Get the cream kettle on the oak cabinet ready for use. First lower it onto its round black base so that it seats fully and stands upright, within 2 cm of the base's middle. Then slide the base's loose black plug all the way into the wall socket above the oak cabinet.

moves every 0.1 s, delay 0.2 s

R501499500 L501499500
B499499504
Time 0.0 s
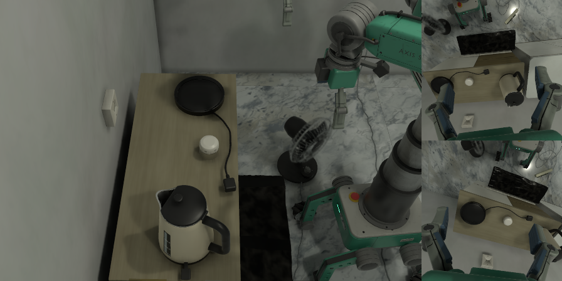C552 R547698520500600500509500400116e609626575 L563687422500600500509500400116e629625368

B498497514
R502498500 L502498500 B496494528
B494491542
B491488554
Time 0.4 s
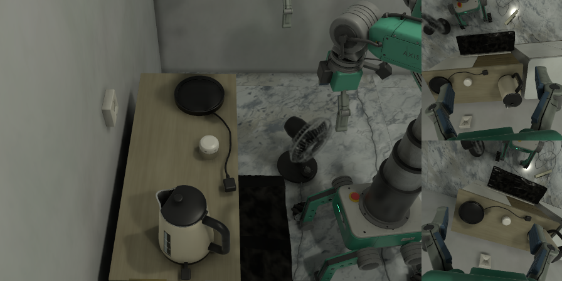C552 R546698517500600500512500401116e608626575 L565688419500600500512500401116e631625368

B490485563
B490484569
B490484572
B489484573
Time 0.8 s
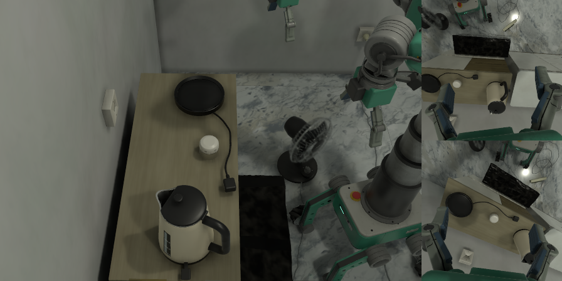C552 R544698501500600500529500404116e596626569 L579687408500600500529500404116e651625369

B489484570
B490485565
B491487557
B493490547
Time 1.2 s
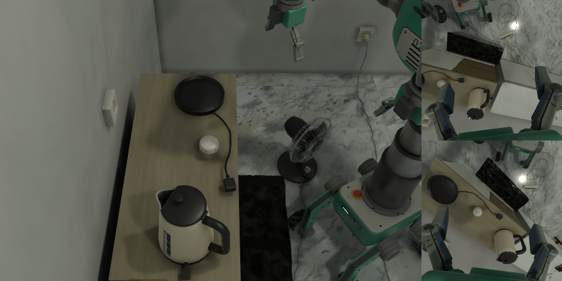C552 R545698482500600500549500413116e581626559 L599687398500600500549500413116e678625376

B495493535
B497496521
hold
hold
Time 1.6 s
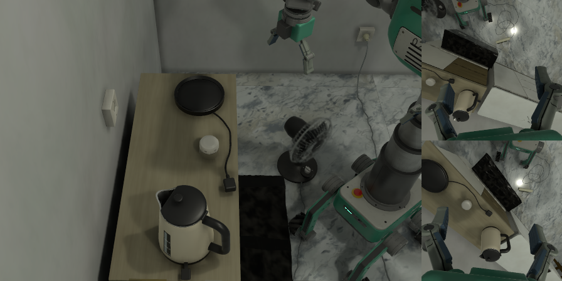C552 R547698470500600500560500420116e571626549 L612687395500600500560500420116e697625384

hold
hold
hold
R497506492494503500496
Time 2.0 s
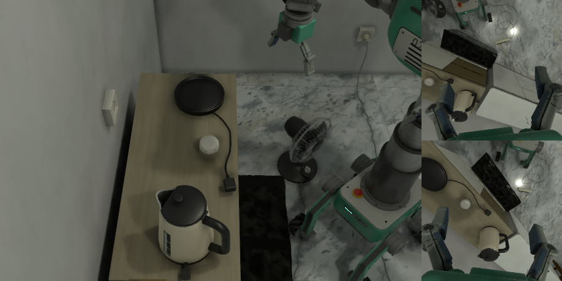C552 R547698469500600500560500420116e571626549 L612687394500600500561500420116e697625384

R491515483488507499489
R486524475482510498500
R483529469477512498483
R482531467475513498500
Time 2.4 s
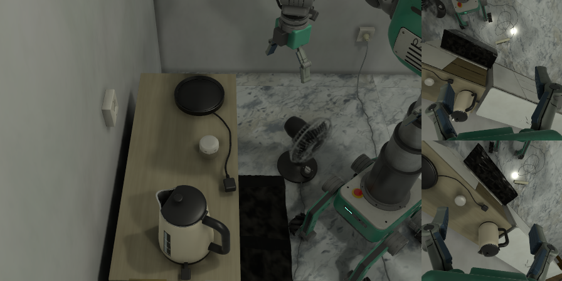C552 R545703464501599488555490417116e569628550 L613687394500600500560500420116e697625384

R481530467475514498493
R482530466475514498500e478523495
R481530466475514499494
R481530466474514498500
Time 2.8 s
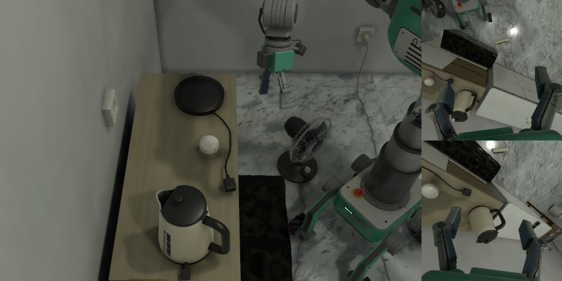C552 R536717450498589454537458417092e561635550 L612687394500600500560500420116e697625384

R482530466474514498493
R482530467475513499500
R481530466475514499493
R481530466474514498500
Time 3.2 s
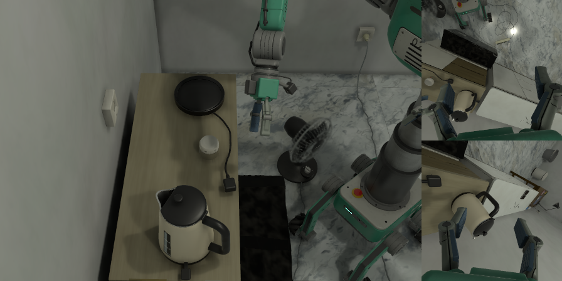C552 R527731435488567426519429432078e553644543 L612687395500600500560500420116e697625384

R482530466474514498494
R481531467475514499500
R481529468475514499494
R482529469476513498500
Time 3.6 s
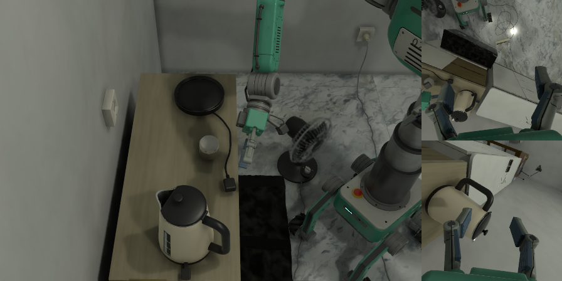C552 R518745420473536411505408461065e546661528 L612687394500600500560500420116e697625384

R484527472477513498497
R489520479482510499500
R493513487488507500500
R497504494494504500500
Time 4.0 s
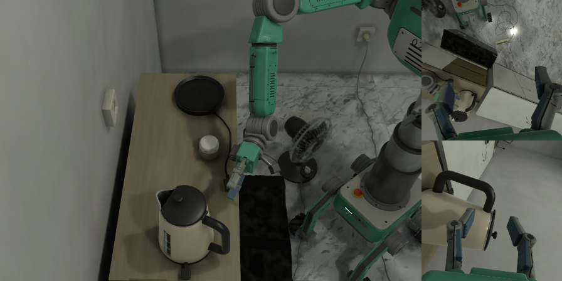C552 R510757407456507410498400493056e542689515 L612687394500600500560500420116e697625384

hold
hold
R501499501
hold
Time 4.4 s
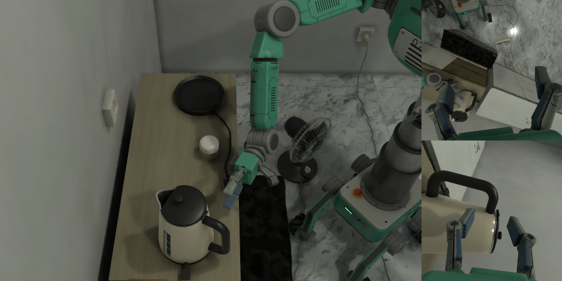C552 R509760404452500412498400501056e544699511 L612687394500600500560500420116e697625384

hold
R502498500
R502497500
hold
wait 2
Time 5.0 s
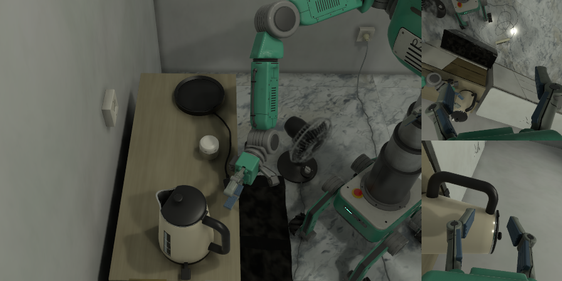C552 R509760404452500412498400501056e544699511 L612687394500600500560500420116e697625384

R495498493
R489497483499500500500
R485498475
R483498471
R485497471
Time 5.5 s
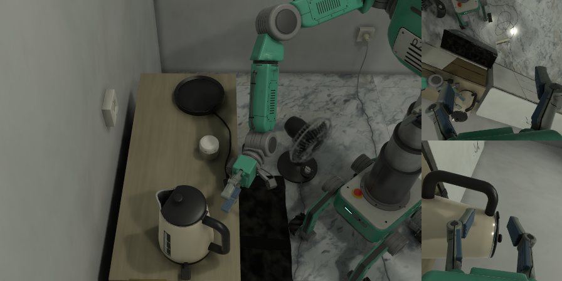C552 R506759400452500412498400502056e545701508 L612687394500600500560500420116e697625384

R487497474
R490497481500500500500
R493498487
R497498494
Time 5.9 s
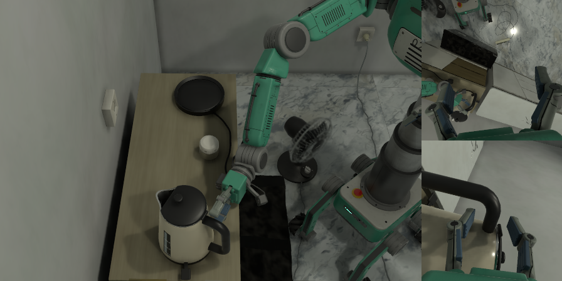C552 R499759388452499412498400502056e551709499 L612687394500600500560500420116e697625384

R500498499
hold
R501498502500500500460
R501498502500500500460
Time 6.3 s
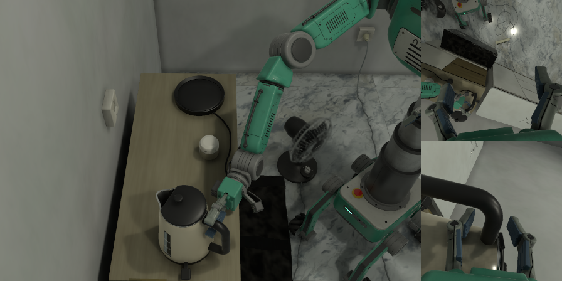C552 R497759383452500412498400502056e555712495 L613687394500600500560500420116e697625384

R501498502500500500460
hold
R501497502500500500462
hold
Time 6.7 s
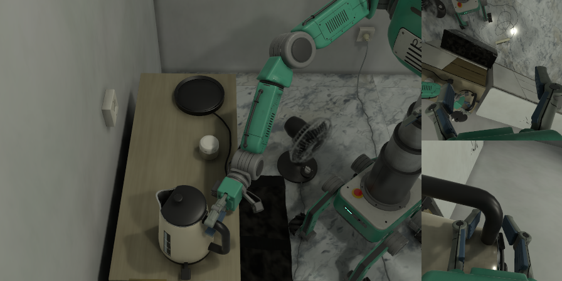C552 R497759383452500412498400501016e555712495 L613687394500600500560500420116e697625384

hold
hold
hold
hold
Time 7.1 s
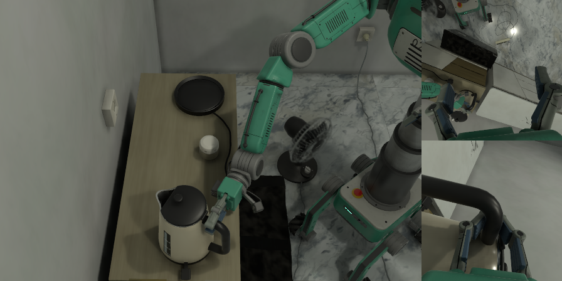C552 R497759383452500412497400501016e554712495 L613687394500600500560500420116e697625384

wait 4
R502496503
hold
R501496503
hold
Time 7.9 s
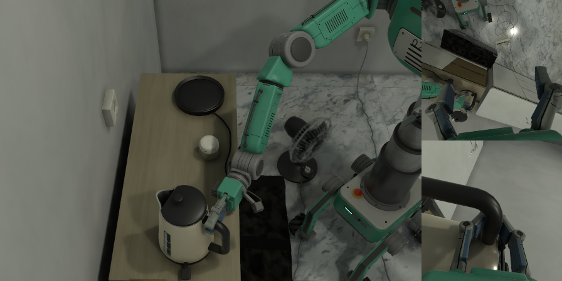C552 R497759384453500412496400502014e554712496 L612687394500600500560500420116e697625384

hold
R501485503
R501474503
R500458502
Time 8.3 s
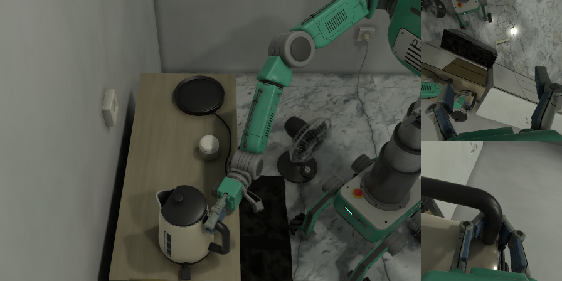C552 R497759383453500412496400502014e554712496 L612687394500600500560500420116e697625384

R501449504
R502450512500498504500
R503459522500496504500
R503473536501494504500
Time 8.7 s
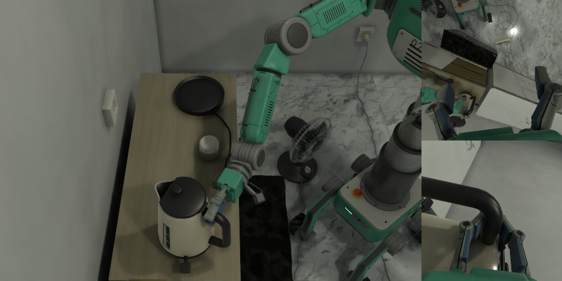C552 R497748384452501412494400502014e551700499 L612687394500600500560500420116e697625384

R503485548501493504500
R503493554501493503500
R504494555500492503500
R504493554500492504500
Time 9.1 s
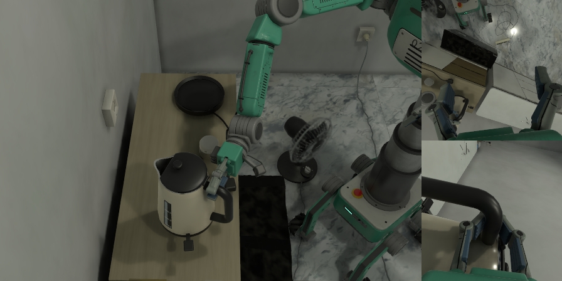C552 R498738398459500409494400502014e543687514 L612688394500600500560500420116e697625384

R504494554501492504500
R505494552501492504500
R505494552500492504500
R505494552500492504500
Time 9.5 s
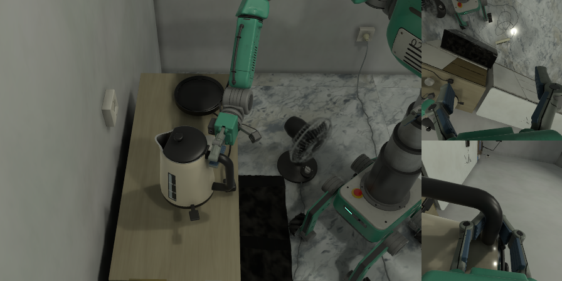C552 R499738422470500405493400502014e538682536 L612687394500600500560500420116e697625384

R505494552501492504500
R506494552501493504500
R506493552500493504500
R506494552499492504500
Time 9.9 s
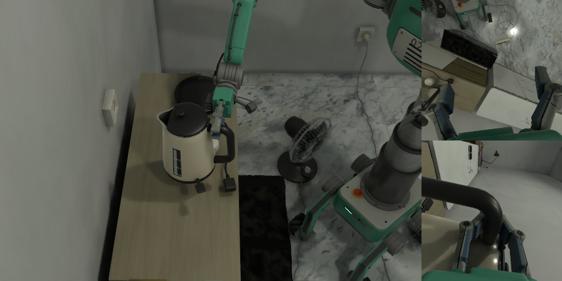C552 R501738445481500402493400501014e537679556 L612687395500600500560500420116e697625384

R506494552500492504500
R506495552500492504500
R506494551500492504500
R505494552499492504500
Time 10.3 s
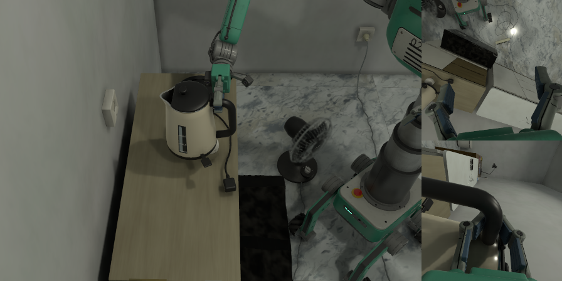C552 R503738468492500400492400500014e541676573 L612687395500600500560500420116e697625384

R505494552499492505500
R506495552500492505500
R506495551500492504500e509503521
R506494551499492504500
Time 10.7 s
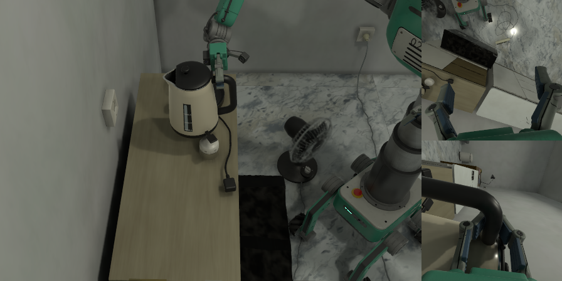C552 R504738492504500400492400500014e545674585 L612687395500600500560500420116e697625384

R505494552499492504500
R505494552499492504500
R506496552499492503500e505509514
R506500548499493503500e503514513
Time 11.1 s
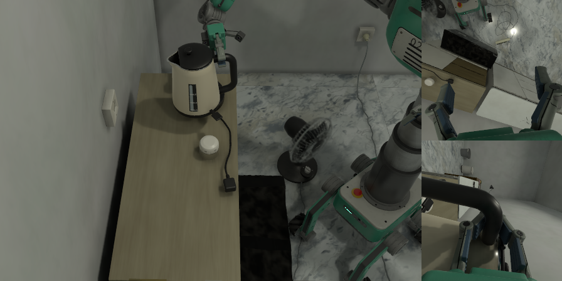C552 R506738518517500401492400499014e551674595 L612687395500600500560500420116e697625384

R505505543498494504500e499519508
R504515527498496504500e494525502
R503522511499498503500e491527497
R503519501
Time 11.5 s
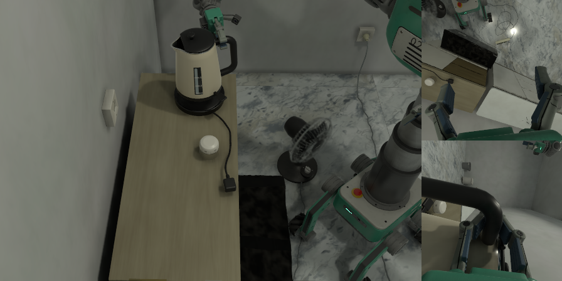C552 R507740536526499403492400499014e552678599 L612687395500600500560500420116e697625384

R503513499
R503503499
R503497500500500504500
hold
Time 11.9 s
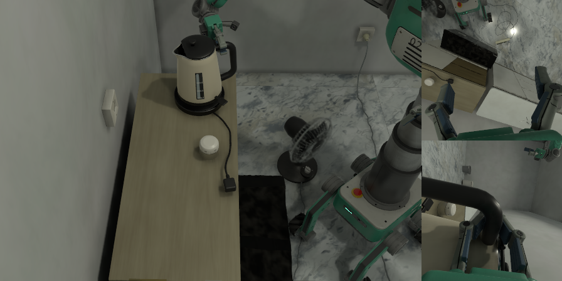C552 R507751539527499404492400499014e549686597 L612687395500600500560500420116e697625384

hold
hold
hold
R503494498
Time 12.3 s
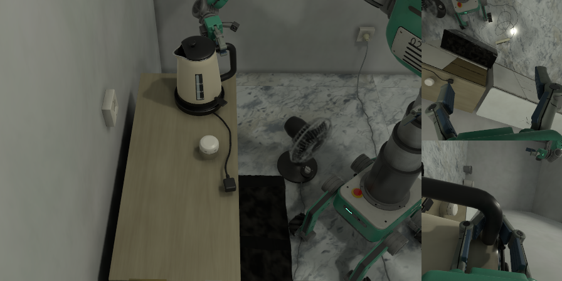C552 R507751539527500404492400498014e549686597 L612687395500600500560500420116e698625383

R504494497
hold
R503494499
hold
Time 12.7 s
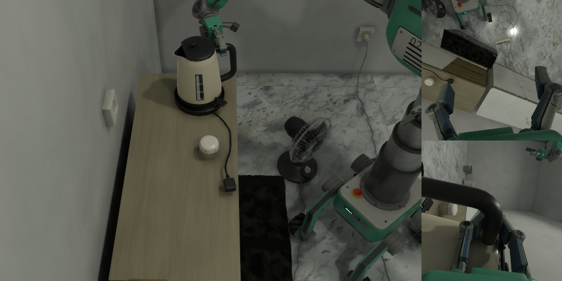C552 R508751539527499404492400498014e549686597 L612687395500600500560500420116e697625384

hold
R504500499500501505500
R505505498500501506500
R505507499500501505500
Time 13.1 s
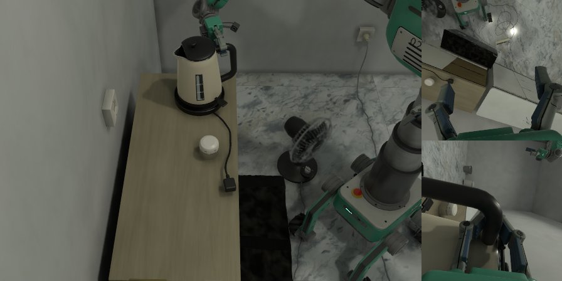C552 R508751538527500404493400498014e549686597 L612687395500600500560500420116e697625384

R503505499
R502501500
R502497499500500505500
hold
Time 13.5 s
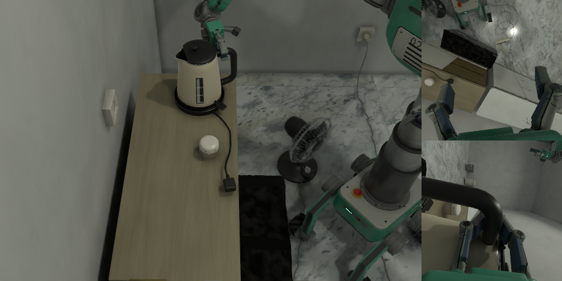C552 R508755538526501403495400498014e548688596 L612687395500600500560500420116e697625384

hold
R501498500500500503540
R501497502500500503540
R499496512500500503540e502506505
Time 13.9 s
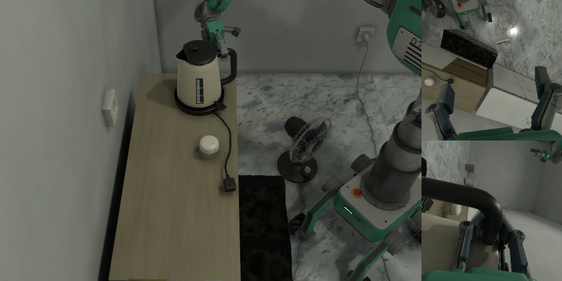C552 R508755538526501404496400498014e548688596 L612687395500600500560500420116e697625384

R496496524499500504540
R493495537500501503530
R492491542
R493476534500500500500e508500512
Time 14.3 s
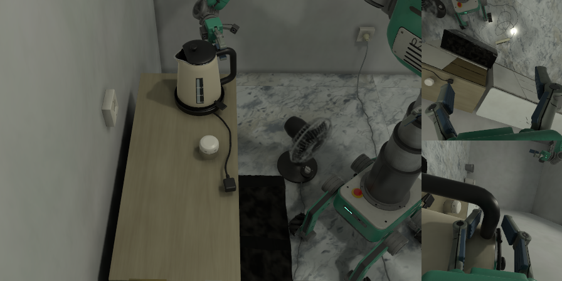C552 R507755543526501404497400498050e549690598 L612687394500600500560500420116e697625384

R497461523e511487514
R501451511e507470503
R504449503e504463495
R504457499e505470495
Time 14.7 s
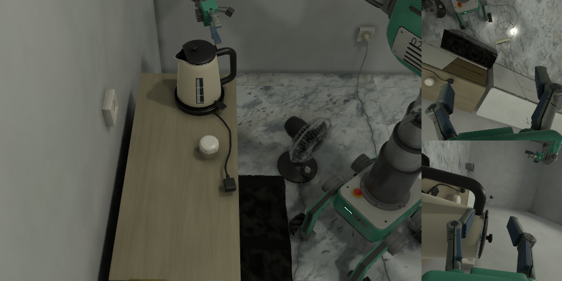C552 R503746558526501403498400498056e553688603 L612687395500600500560500420116e697625384

R504469499e504482498
R503483500
hold
hold
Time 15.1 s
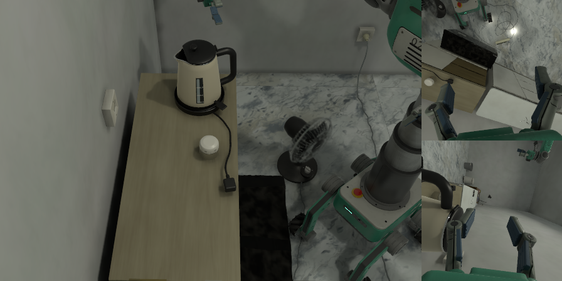C552 R504728559526502403498400498056e556673602 L612687394500600500561500420116e697625383

hold
hold
hold
R502498499
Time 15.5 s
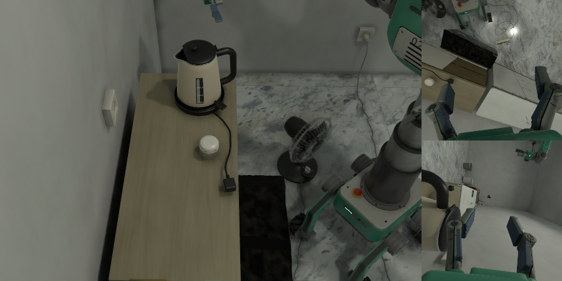C552 R504727559526501403498400498056e556673602 L612687395500600500560500420116e697625384

R502499499
R502499499
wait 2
B500501500
B504506495
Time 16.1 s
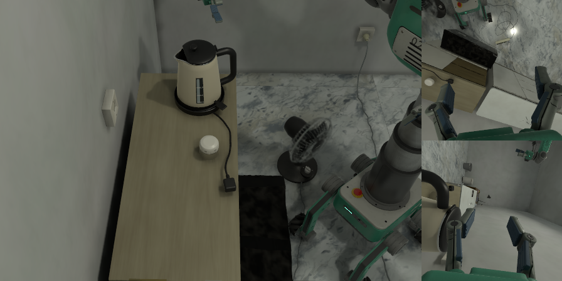C552 R504728559526501403498400498056e556673602 L612687395500600500560500420116e697625384

B512516486
B520527477
B527536469
B532543462
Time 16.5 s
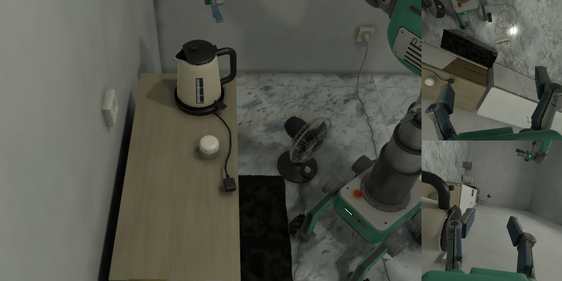C552 R504728560524501403498400499056e558672600 L610687394500600499559499419116e695625379

B536547458
B537548457
B537547458
B534542461
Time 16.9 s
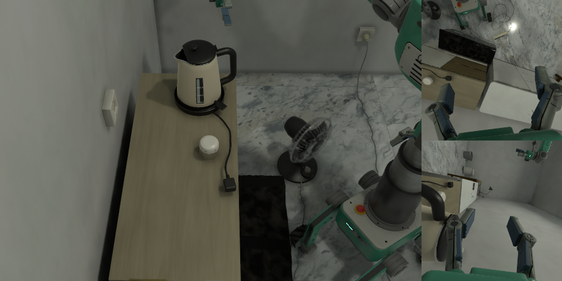C552 R514727552512502401498400498056e573671586 L598687374500600500548500412116e678625347

B529536466
B522528474
B514519482
B506508492
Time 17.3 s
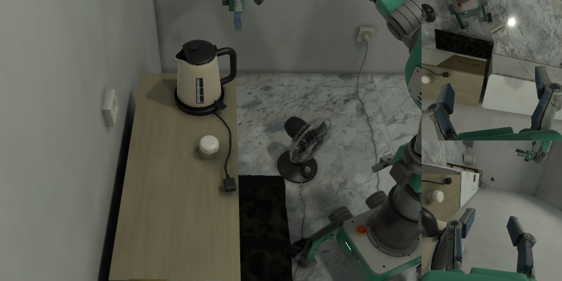C552 R520727547501502400497400498056e580673578 L585688361500600501539500408116e664625332

hold
hold
hold
hold
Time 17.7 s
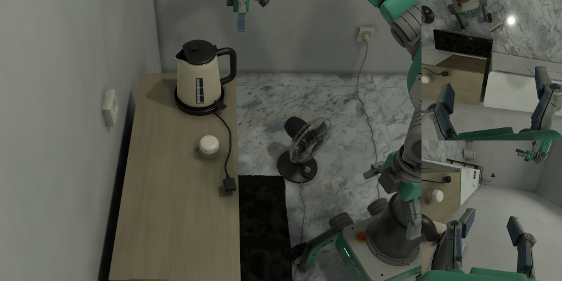C552 R522727546498502400498400498056e583674575 L581687359500600500536500407116e658625326

hold
hold
hold
hold
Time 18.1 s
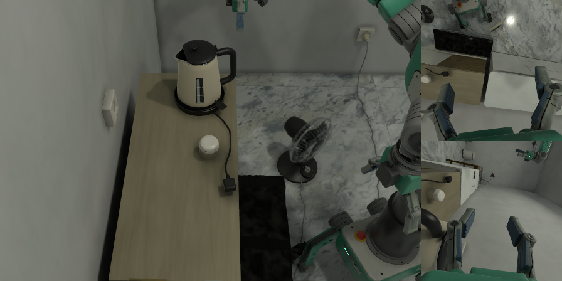C552 R521728548498501400497400499056e583673575 L580687361500600500536500407116e659625326

hold
R501501488504504499500
R500504474508507497500
R499505461512511495500e495461476
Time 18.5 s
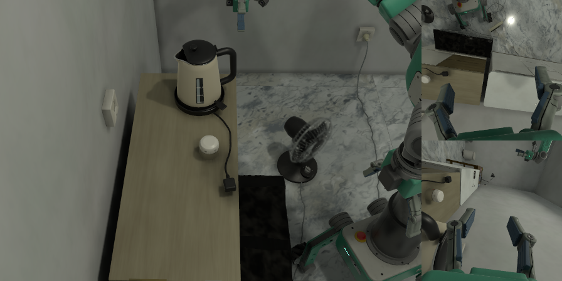C552 R521728547498501400497400499056e583673574 L581687359500600500536500407116e659625326

R498508454515513494500e491455465
R498508450517514493500e494456462
R498509450517515493500
R499509451517516494500
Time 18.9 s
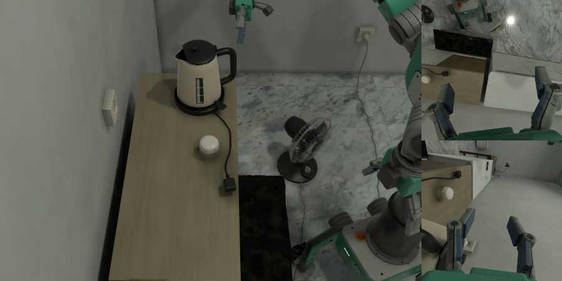C552 R520732529482521404487403481056e581651560 L581687360500600500536500407116e659625326

R499510451517515494500e499468462
R498510450517515493500e499472461
R497509451517515493500e498476458
R498509451517515493500
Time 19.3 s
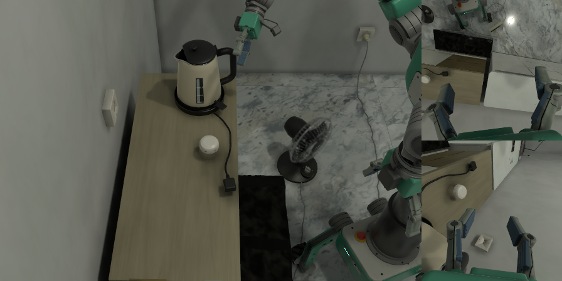C552 R519737507464547419471412462056e582637544 L581687360500600500536500407116e659625326

R498509451517515493500 L502499499
R499509451517515493500
R499509451517515493500
R499510450517515493500
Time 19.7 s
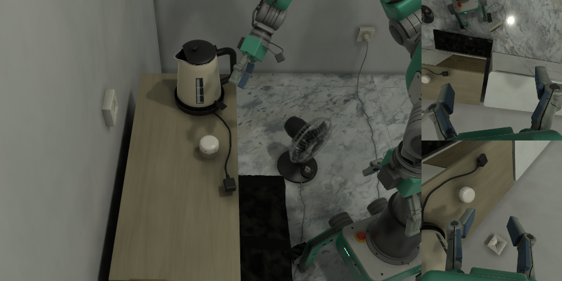C552 R517742486455569443452428450056e581628520 L581687360500600500536500407116e659625326

R498509450516516494500
R499509450516516494500
R499509451516515494500
R499512452517515493500
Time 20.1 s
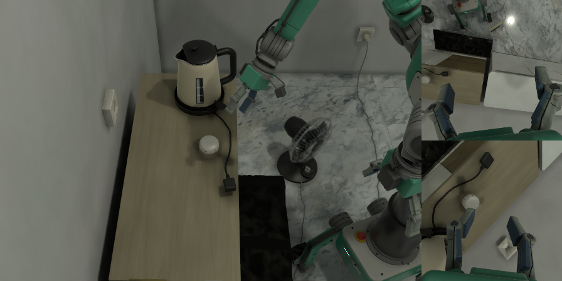C552 R516746467453583470436445447056e583627490 L581687359500600500536500407116e659625326

R498515455518516493503e490529460
R498521460518517493503
R498526465518517493504
R499532470518516493500e477559464
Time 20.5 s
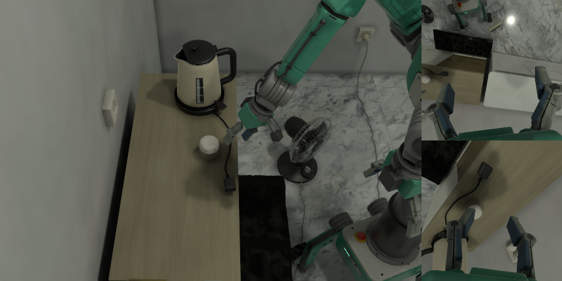C552 R515752445460591503419466452056e583635468 L581687359500600500536500407116e659625326

R500536475518516493506e470569474
R499537480518516493500e470578481
R498534484516515494500e478582483
R499526489512511496500
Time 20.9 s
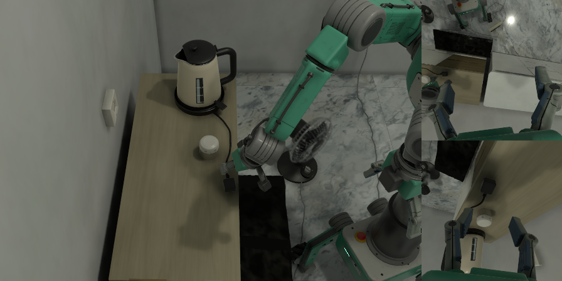C552 R514769429478588541405490471062e571668451 L581687359500600500536500407116e659625326

R501516493508507497500
R501506497504503499500
hold
hold
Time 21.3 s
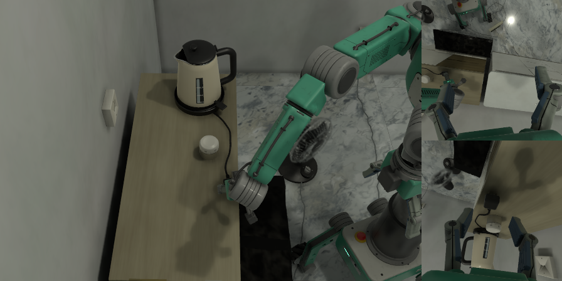C552 R514779424491582557401500484062e568688446 L581688359500600500536500407116e659625326

hold
hold
hold
R501498503
R500499504
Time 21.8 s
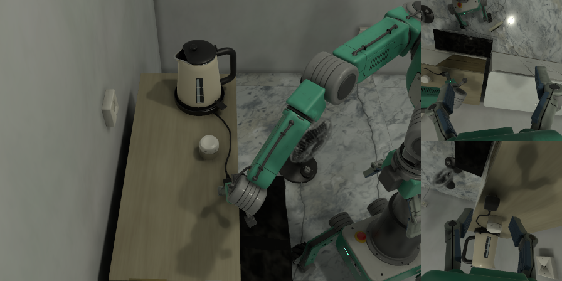C552 R514779424491581558401500485062e568690446 L581687359500600500536500407116e659625326

R500499504
hold
hold
R501504508498500500500
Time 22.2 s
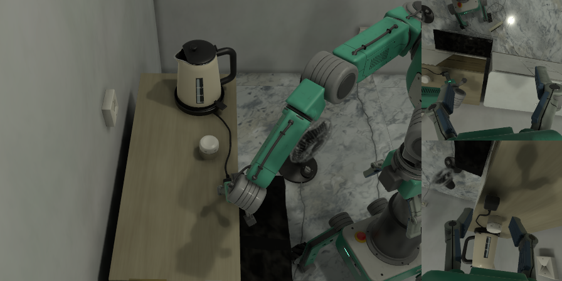C552 R514780425491581558401500485062e568689446 L581687359500600500536500407116e659625326

R499511515496500499497
R498518520495500499500
R498522522495500499500
R498522520
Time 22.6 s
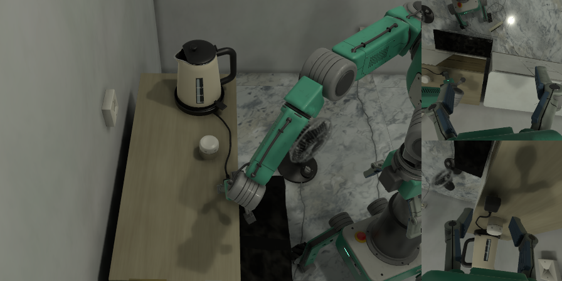C552 R513783429492583555401500485062e566688449 L581687359500600500536500407116e659625326

R498519517
R499515512
R500511508
R501505505
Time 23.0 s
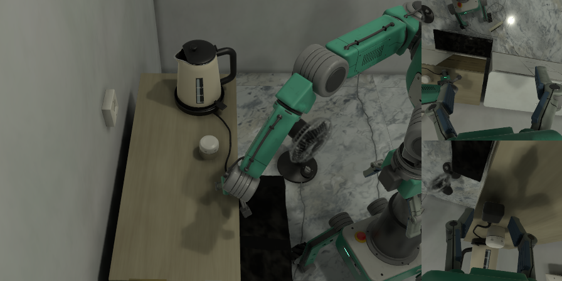C552 R512792436492585552401500485059e564690452 L581687359500600500536500407116e659625326

hold
hold
R501498501499500500460
R501498501499500500460
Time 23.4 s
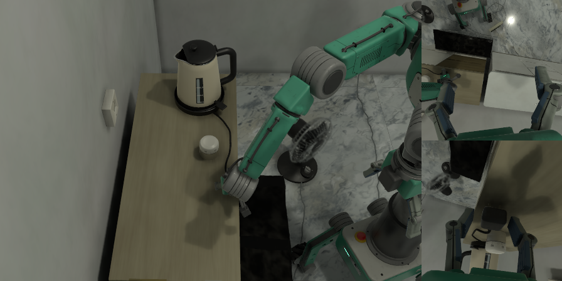C552 R512796438492585552401500485059e563692452 L581687359500600500536500407116e659625326

R500498501500500500460
hold
R501499501500500500460
R501499501500500500463
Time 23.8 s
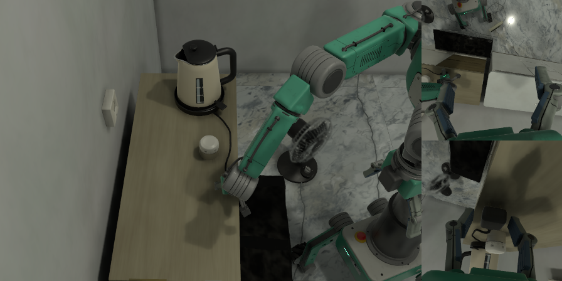C552 R512795438492585552401500485056e563691452 L581687359500600500536500407116e659625326

hold
hold
hold
hold
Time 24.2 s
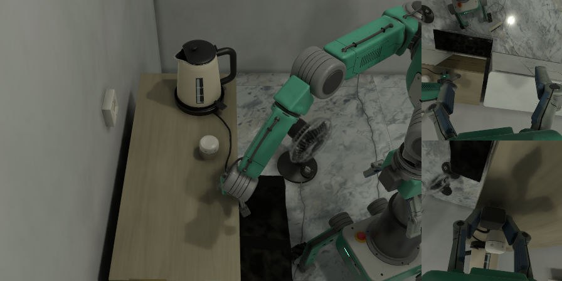C552 R512795438492585552401501485036e563692452 L581687359500600500536500407116e659625326

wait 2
R501486501
R501471503499501501500e499477506
R498458510495504504500
R496453519492508507500
R493451527489511510500
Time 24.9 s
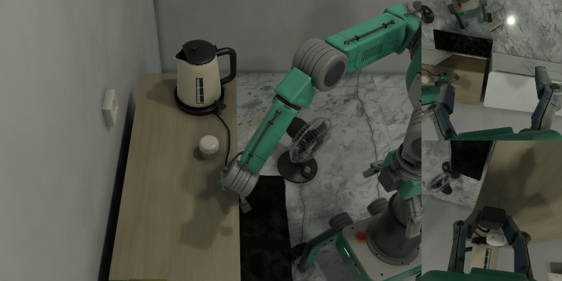C552 R512788438492586551401499486036e563686453 L581688359500600500536500407116e659625326

R492453532487513511500e504446532
R491455534485515512500e506449537
R491455534485515512500e513453531
R492455533486514512500e521457519
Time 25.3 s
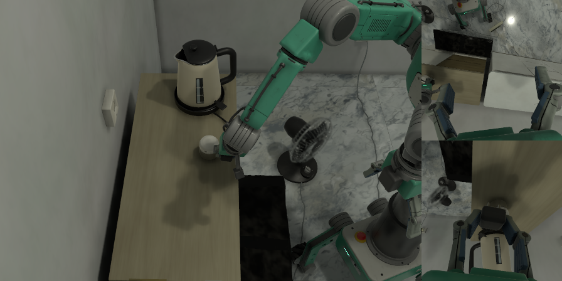C552 R508768450485592537402482505036e565660464 L581687359500600500536500407116e659625326

R491455533486514512500e525462512
R487459532486516513500e523470510
R482464531485517514500e517479511
R476474529484517515500e509488509
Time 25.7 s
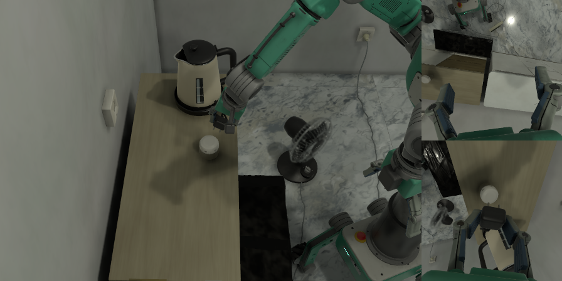C552 R504749464474594520411468532036e574640474 L581687359500600500536500407116e659625326

R470483526483517515500e498497511
R465494521483517515500e487507511
R460503518484517516500e479515512
R456513514484517516500e472525511
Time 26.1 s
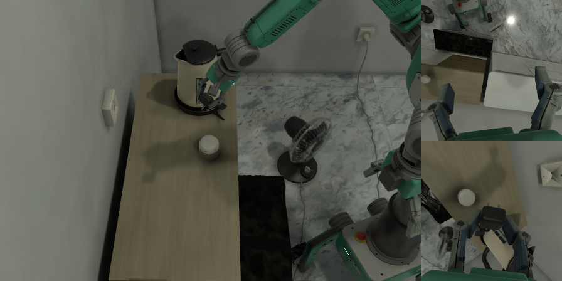C552 R490739477454589504434463565036e578633481 L581687359500600500536500407116e659625326

R453520511483516515500e467533513
R453524510483516515500e465538515
R452524509484516516500e465542518
R453524509484516516500e467547521
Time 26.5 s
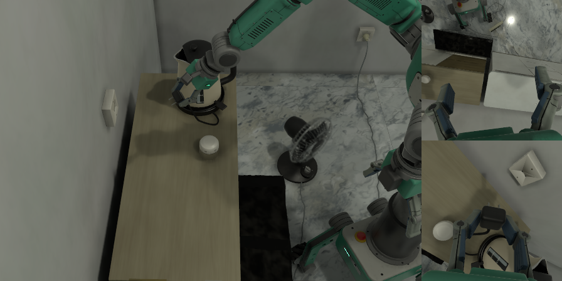C552 R472746482438579498458469585036e569641486 L581687359500600500536500407116e659625326

R453524509483516515500e469552524
R455523508484516515500e472556522
R458520507485514514500e477556518
R468516506488511511500e484549515
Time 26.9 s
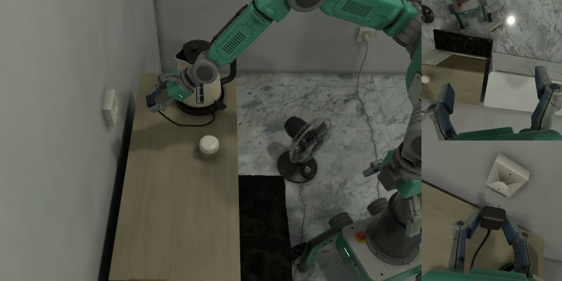C552 R451757486422563499486485598036e555660495 L581687359500600500536500407116e659625326

R479509504492507508500e490537510
R490502500496503505500e495522504
R498498498498501503500e498511501
R501497498
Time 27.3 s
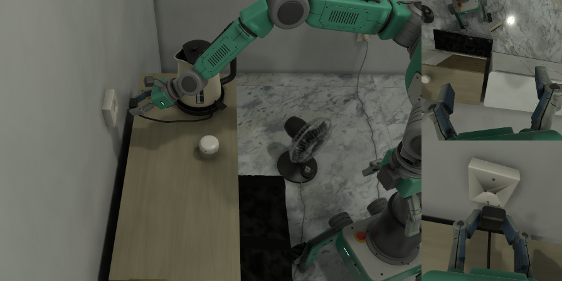C552 R438765490414552503502499600036e548679501 L581687360500600500536500407116e659625326

hold
hold
R501497498
hold
hold
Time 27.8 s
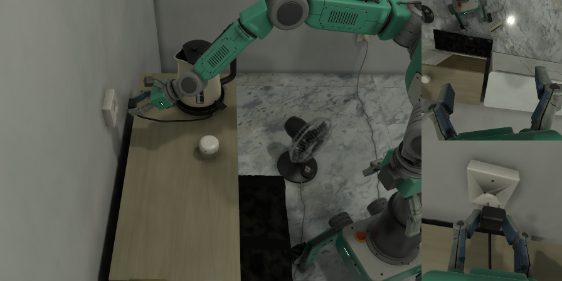C552 R438764489414551503503500600036e548680502 L581687360500600500536500407116e659625326

hold
R495498496499499500500
R490498494
R489498493499499499500
R491498493
R495496495499499501500
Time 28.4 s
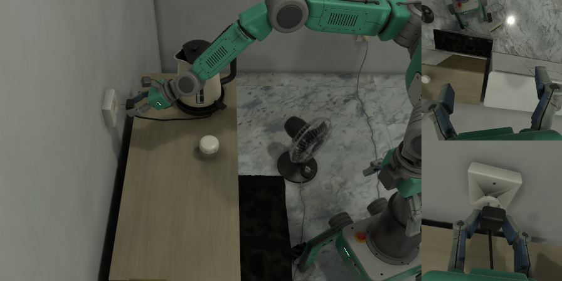C552 R436765488414552502502501600036e547682500 L581687360500600500536500407116e659625326

R498496497
hold
hold
hold
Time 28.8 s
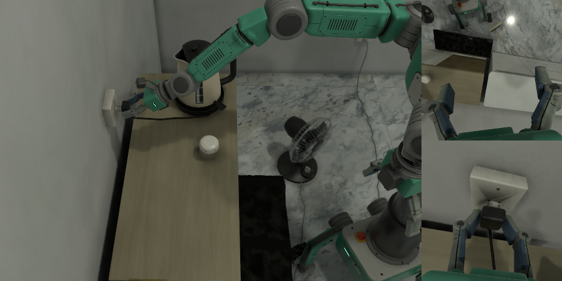C552 R433765487415553501502501600036e547685498 L581687360500600500536500407116e659625326

R499496499
R498496499
R497496498
R495496498
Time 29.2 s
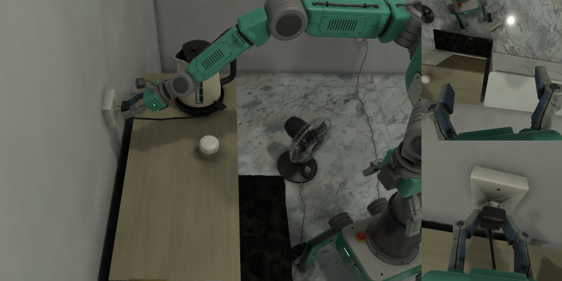C552 R433765487415553501502501600036e547685498 L581687360500600500536500407116e659625326

R495496498
R495497498
R495497498
hold
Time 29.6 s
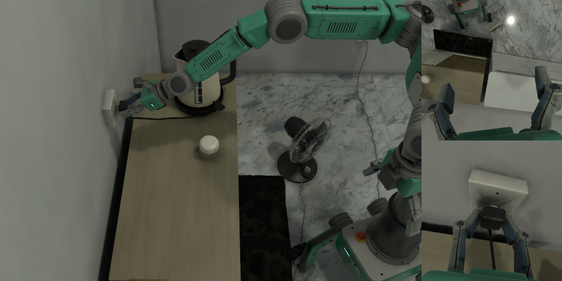C552 R431765487415553501502501600036e547687496 L581687360500600500536500407116e659625326

hold
R496497499
hold
hold
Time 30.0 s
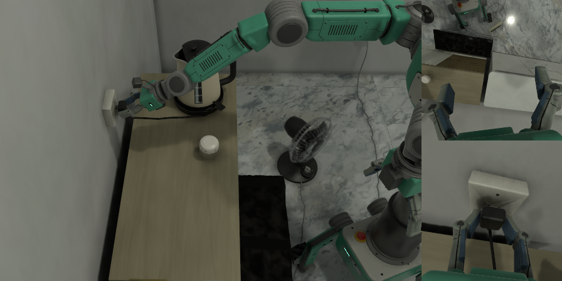C552 R431765487415553501502501600036e547688495 L581687360500600500536500407116e659625326

R492497500
R488497500
R486498500
R487497500
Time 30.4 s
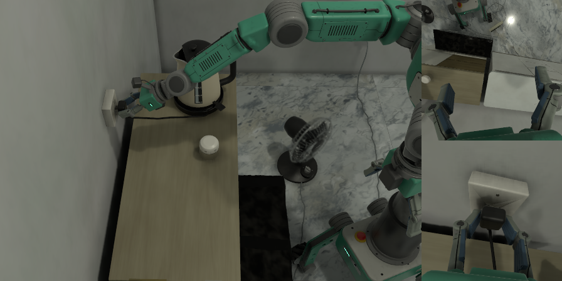C552 R429765487415553500501501600036e547691493 L581687359500600500536500407116e659625326

R483497501
R482497499
R486497499
R486497499499500503500
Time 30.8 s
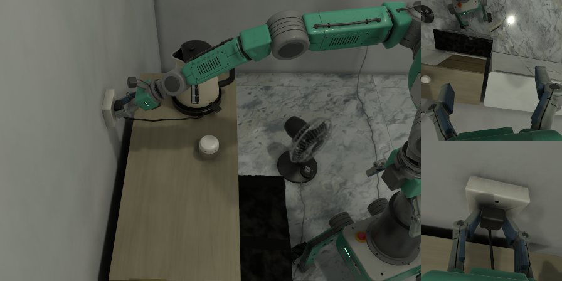C552 R427765487416554501502501600036e548699488 L582687359500600500536500407116e659625326

hold
R496504501500500500500
hold
hold
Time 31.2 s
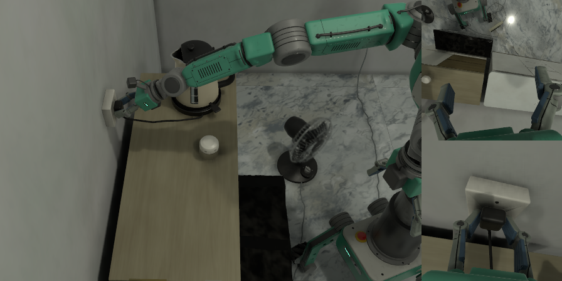C552 R427765487416554501502501600036e548700487 L583687359500600500536500407116e658625326

hold
hold
R496504500
R497504500
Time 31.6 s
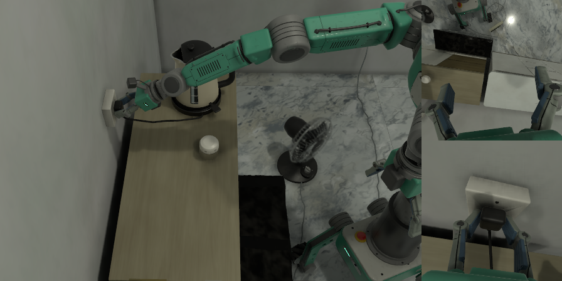C552 R427765487416554501502501600036e547697488 L582687359500600500536500407116e658625326

hold
R499503501
hold
R500503501
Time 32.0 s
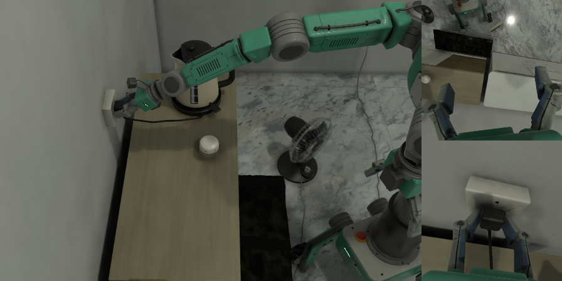C552 R427765487416554501502501600036e547695489 L582687359500600500536500407116e659625326

R501503501
R502503501500500499524
R503503501
hold
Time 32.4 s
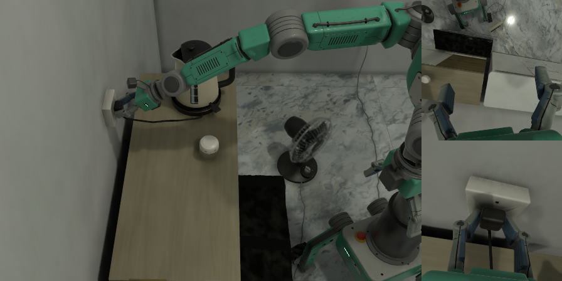C552 R427765487416554501502501600036e547694490 L581687359500600500536500407116e659625326

hold
R503500500
hold
R506497502
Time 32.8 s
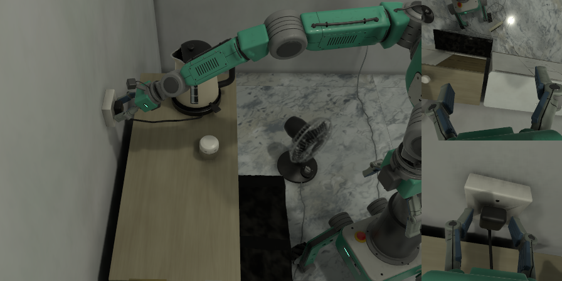C552 R427766487416554501502501600060e547694490 L581687359500600500536500407116e659625326

R516491503
R528483503
R538474500
R543472499 L503498500
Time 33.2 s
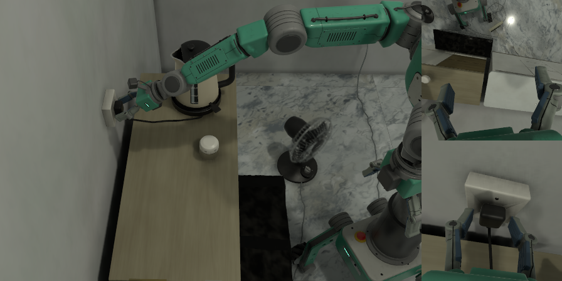C552 R429765488416554502502500600060e547689494 L580688359500600500536500407116e659625326

R538475498
R528482499e509474507
R515491500e505488500
Re501498497
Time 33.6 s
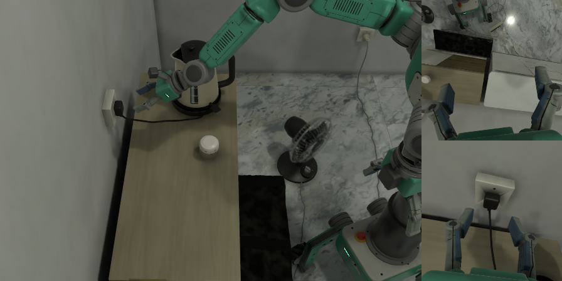C552 R445754487416554501502501600060e551667506 L581687360500600500536500407116e659625326

R502499500
hold
hold
hold
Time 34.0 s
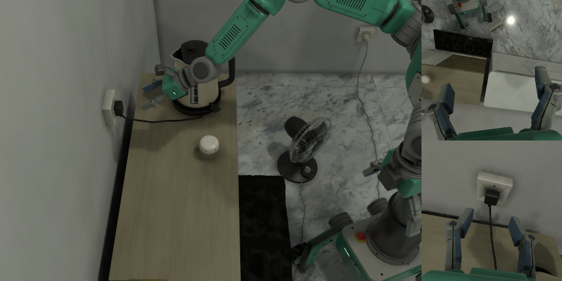C552 R448752487416554501502501600060e553664507 L581687359500600500536500407116e659625326

hold
hold
hold
hold
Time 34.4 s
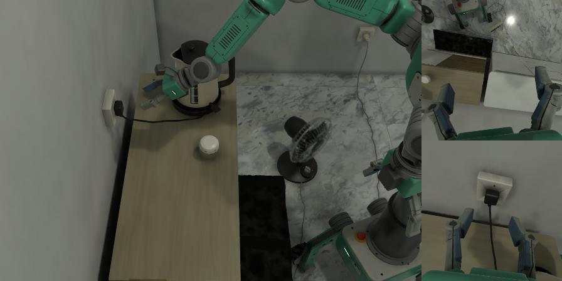C552 R449752487416554501502501600060e553663507 L581687360500600500536500407116e659625326

hold
hold
hold
hold
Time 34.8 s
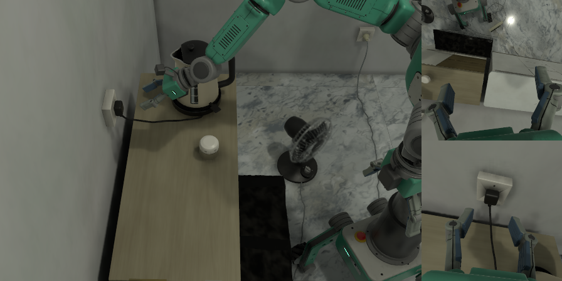C552 R449752487416554501502501600060e553663507 L581687360500600500536500407116e659625326

done
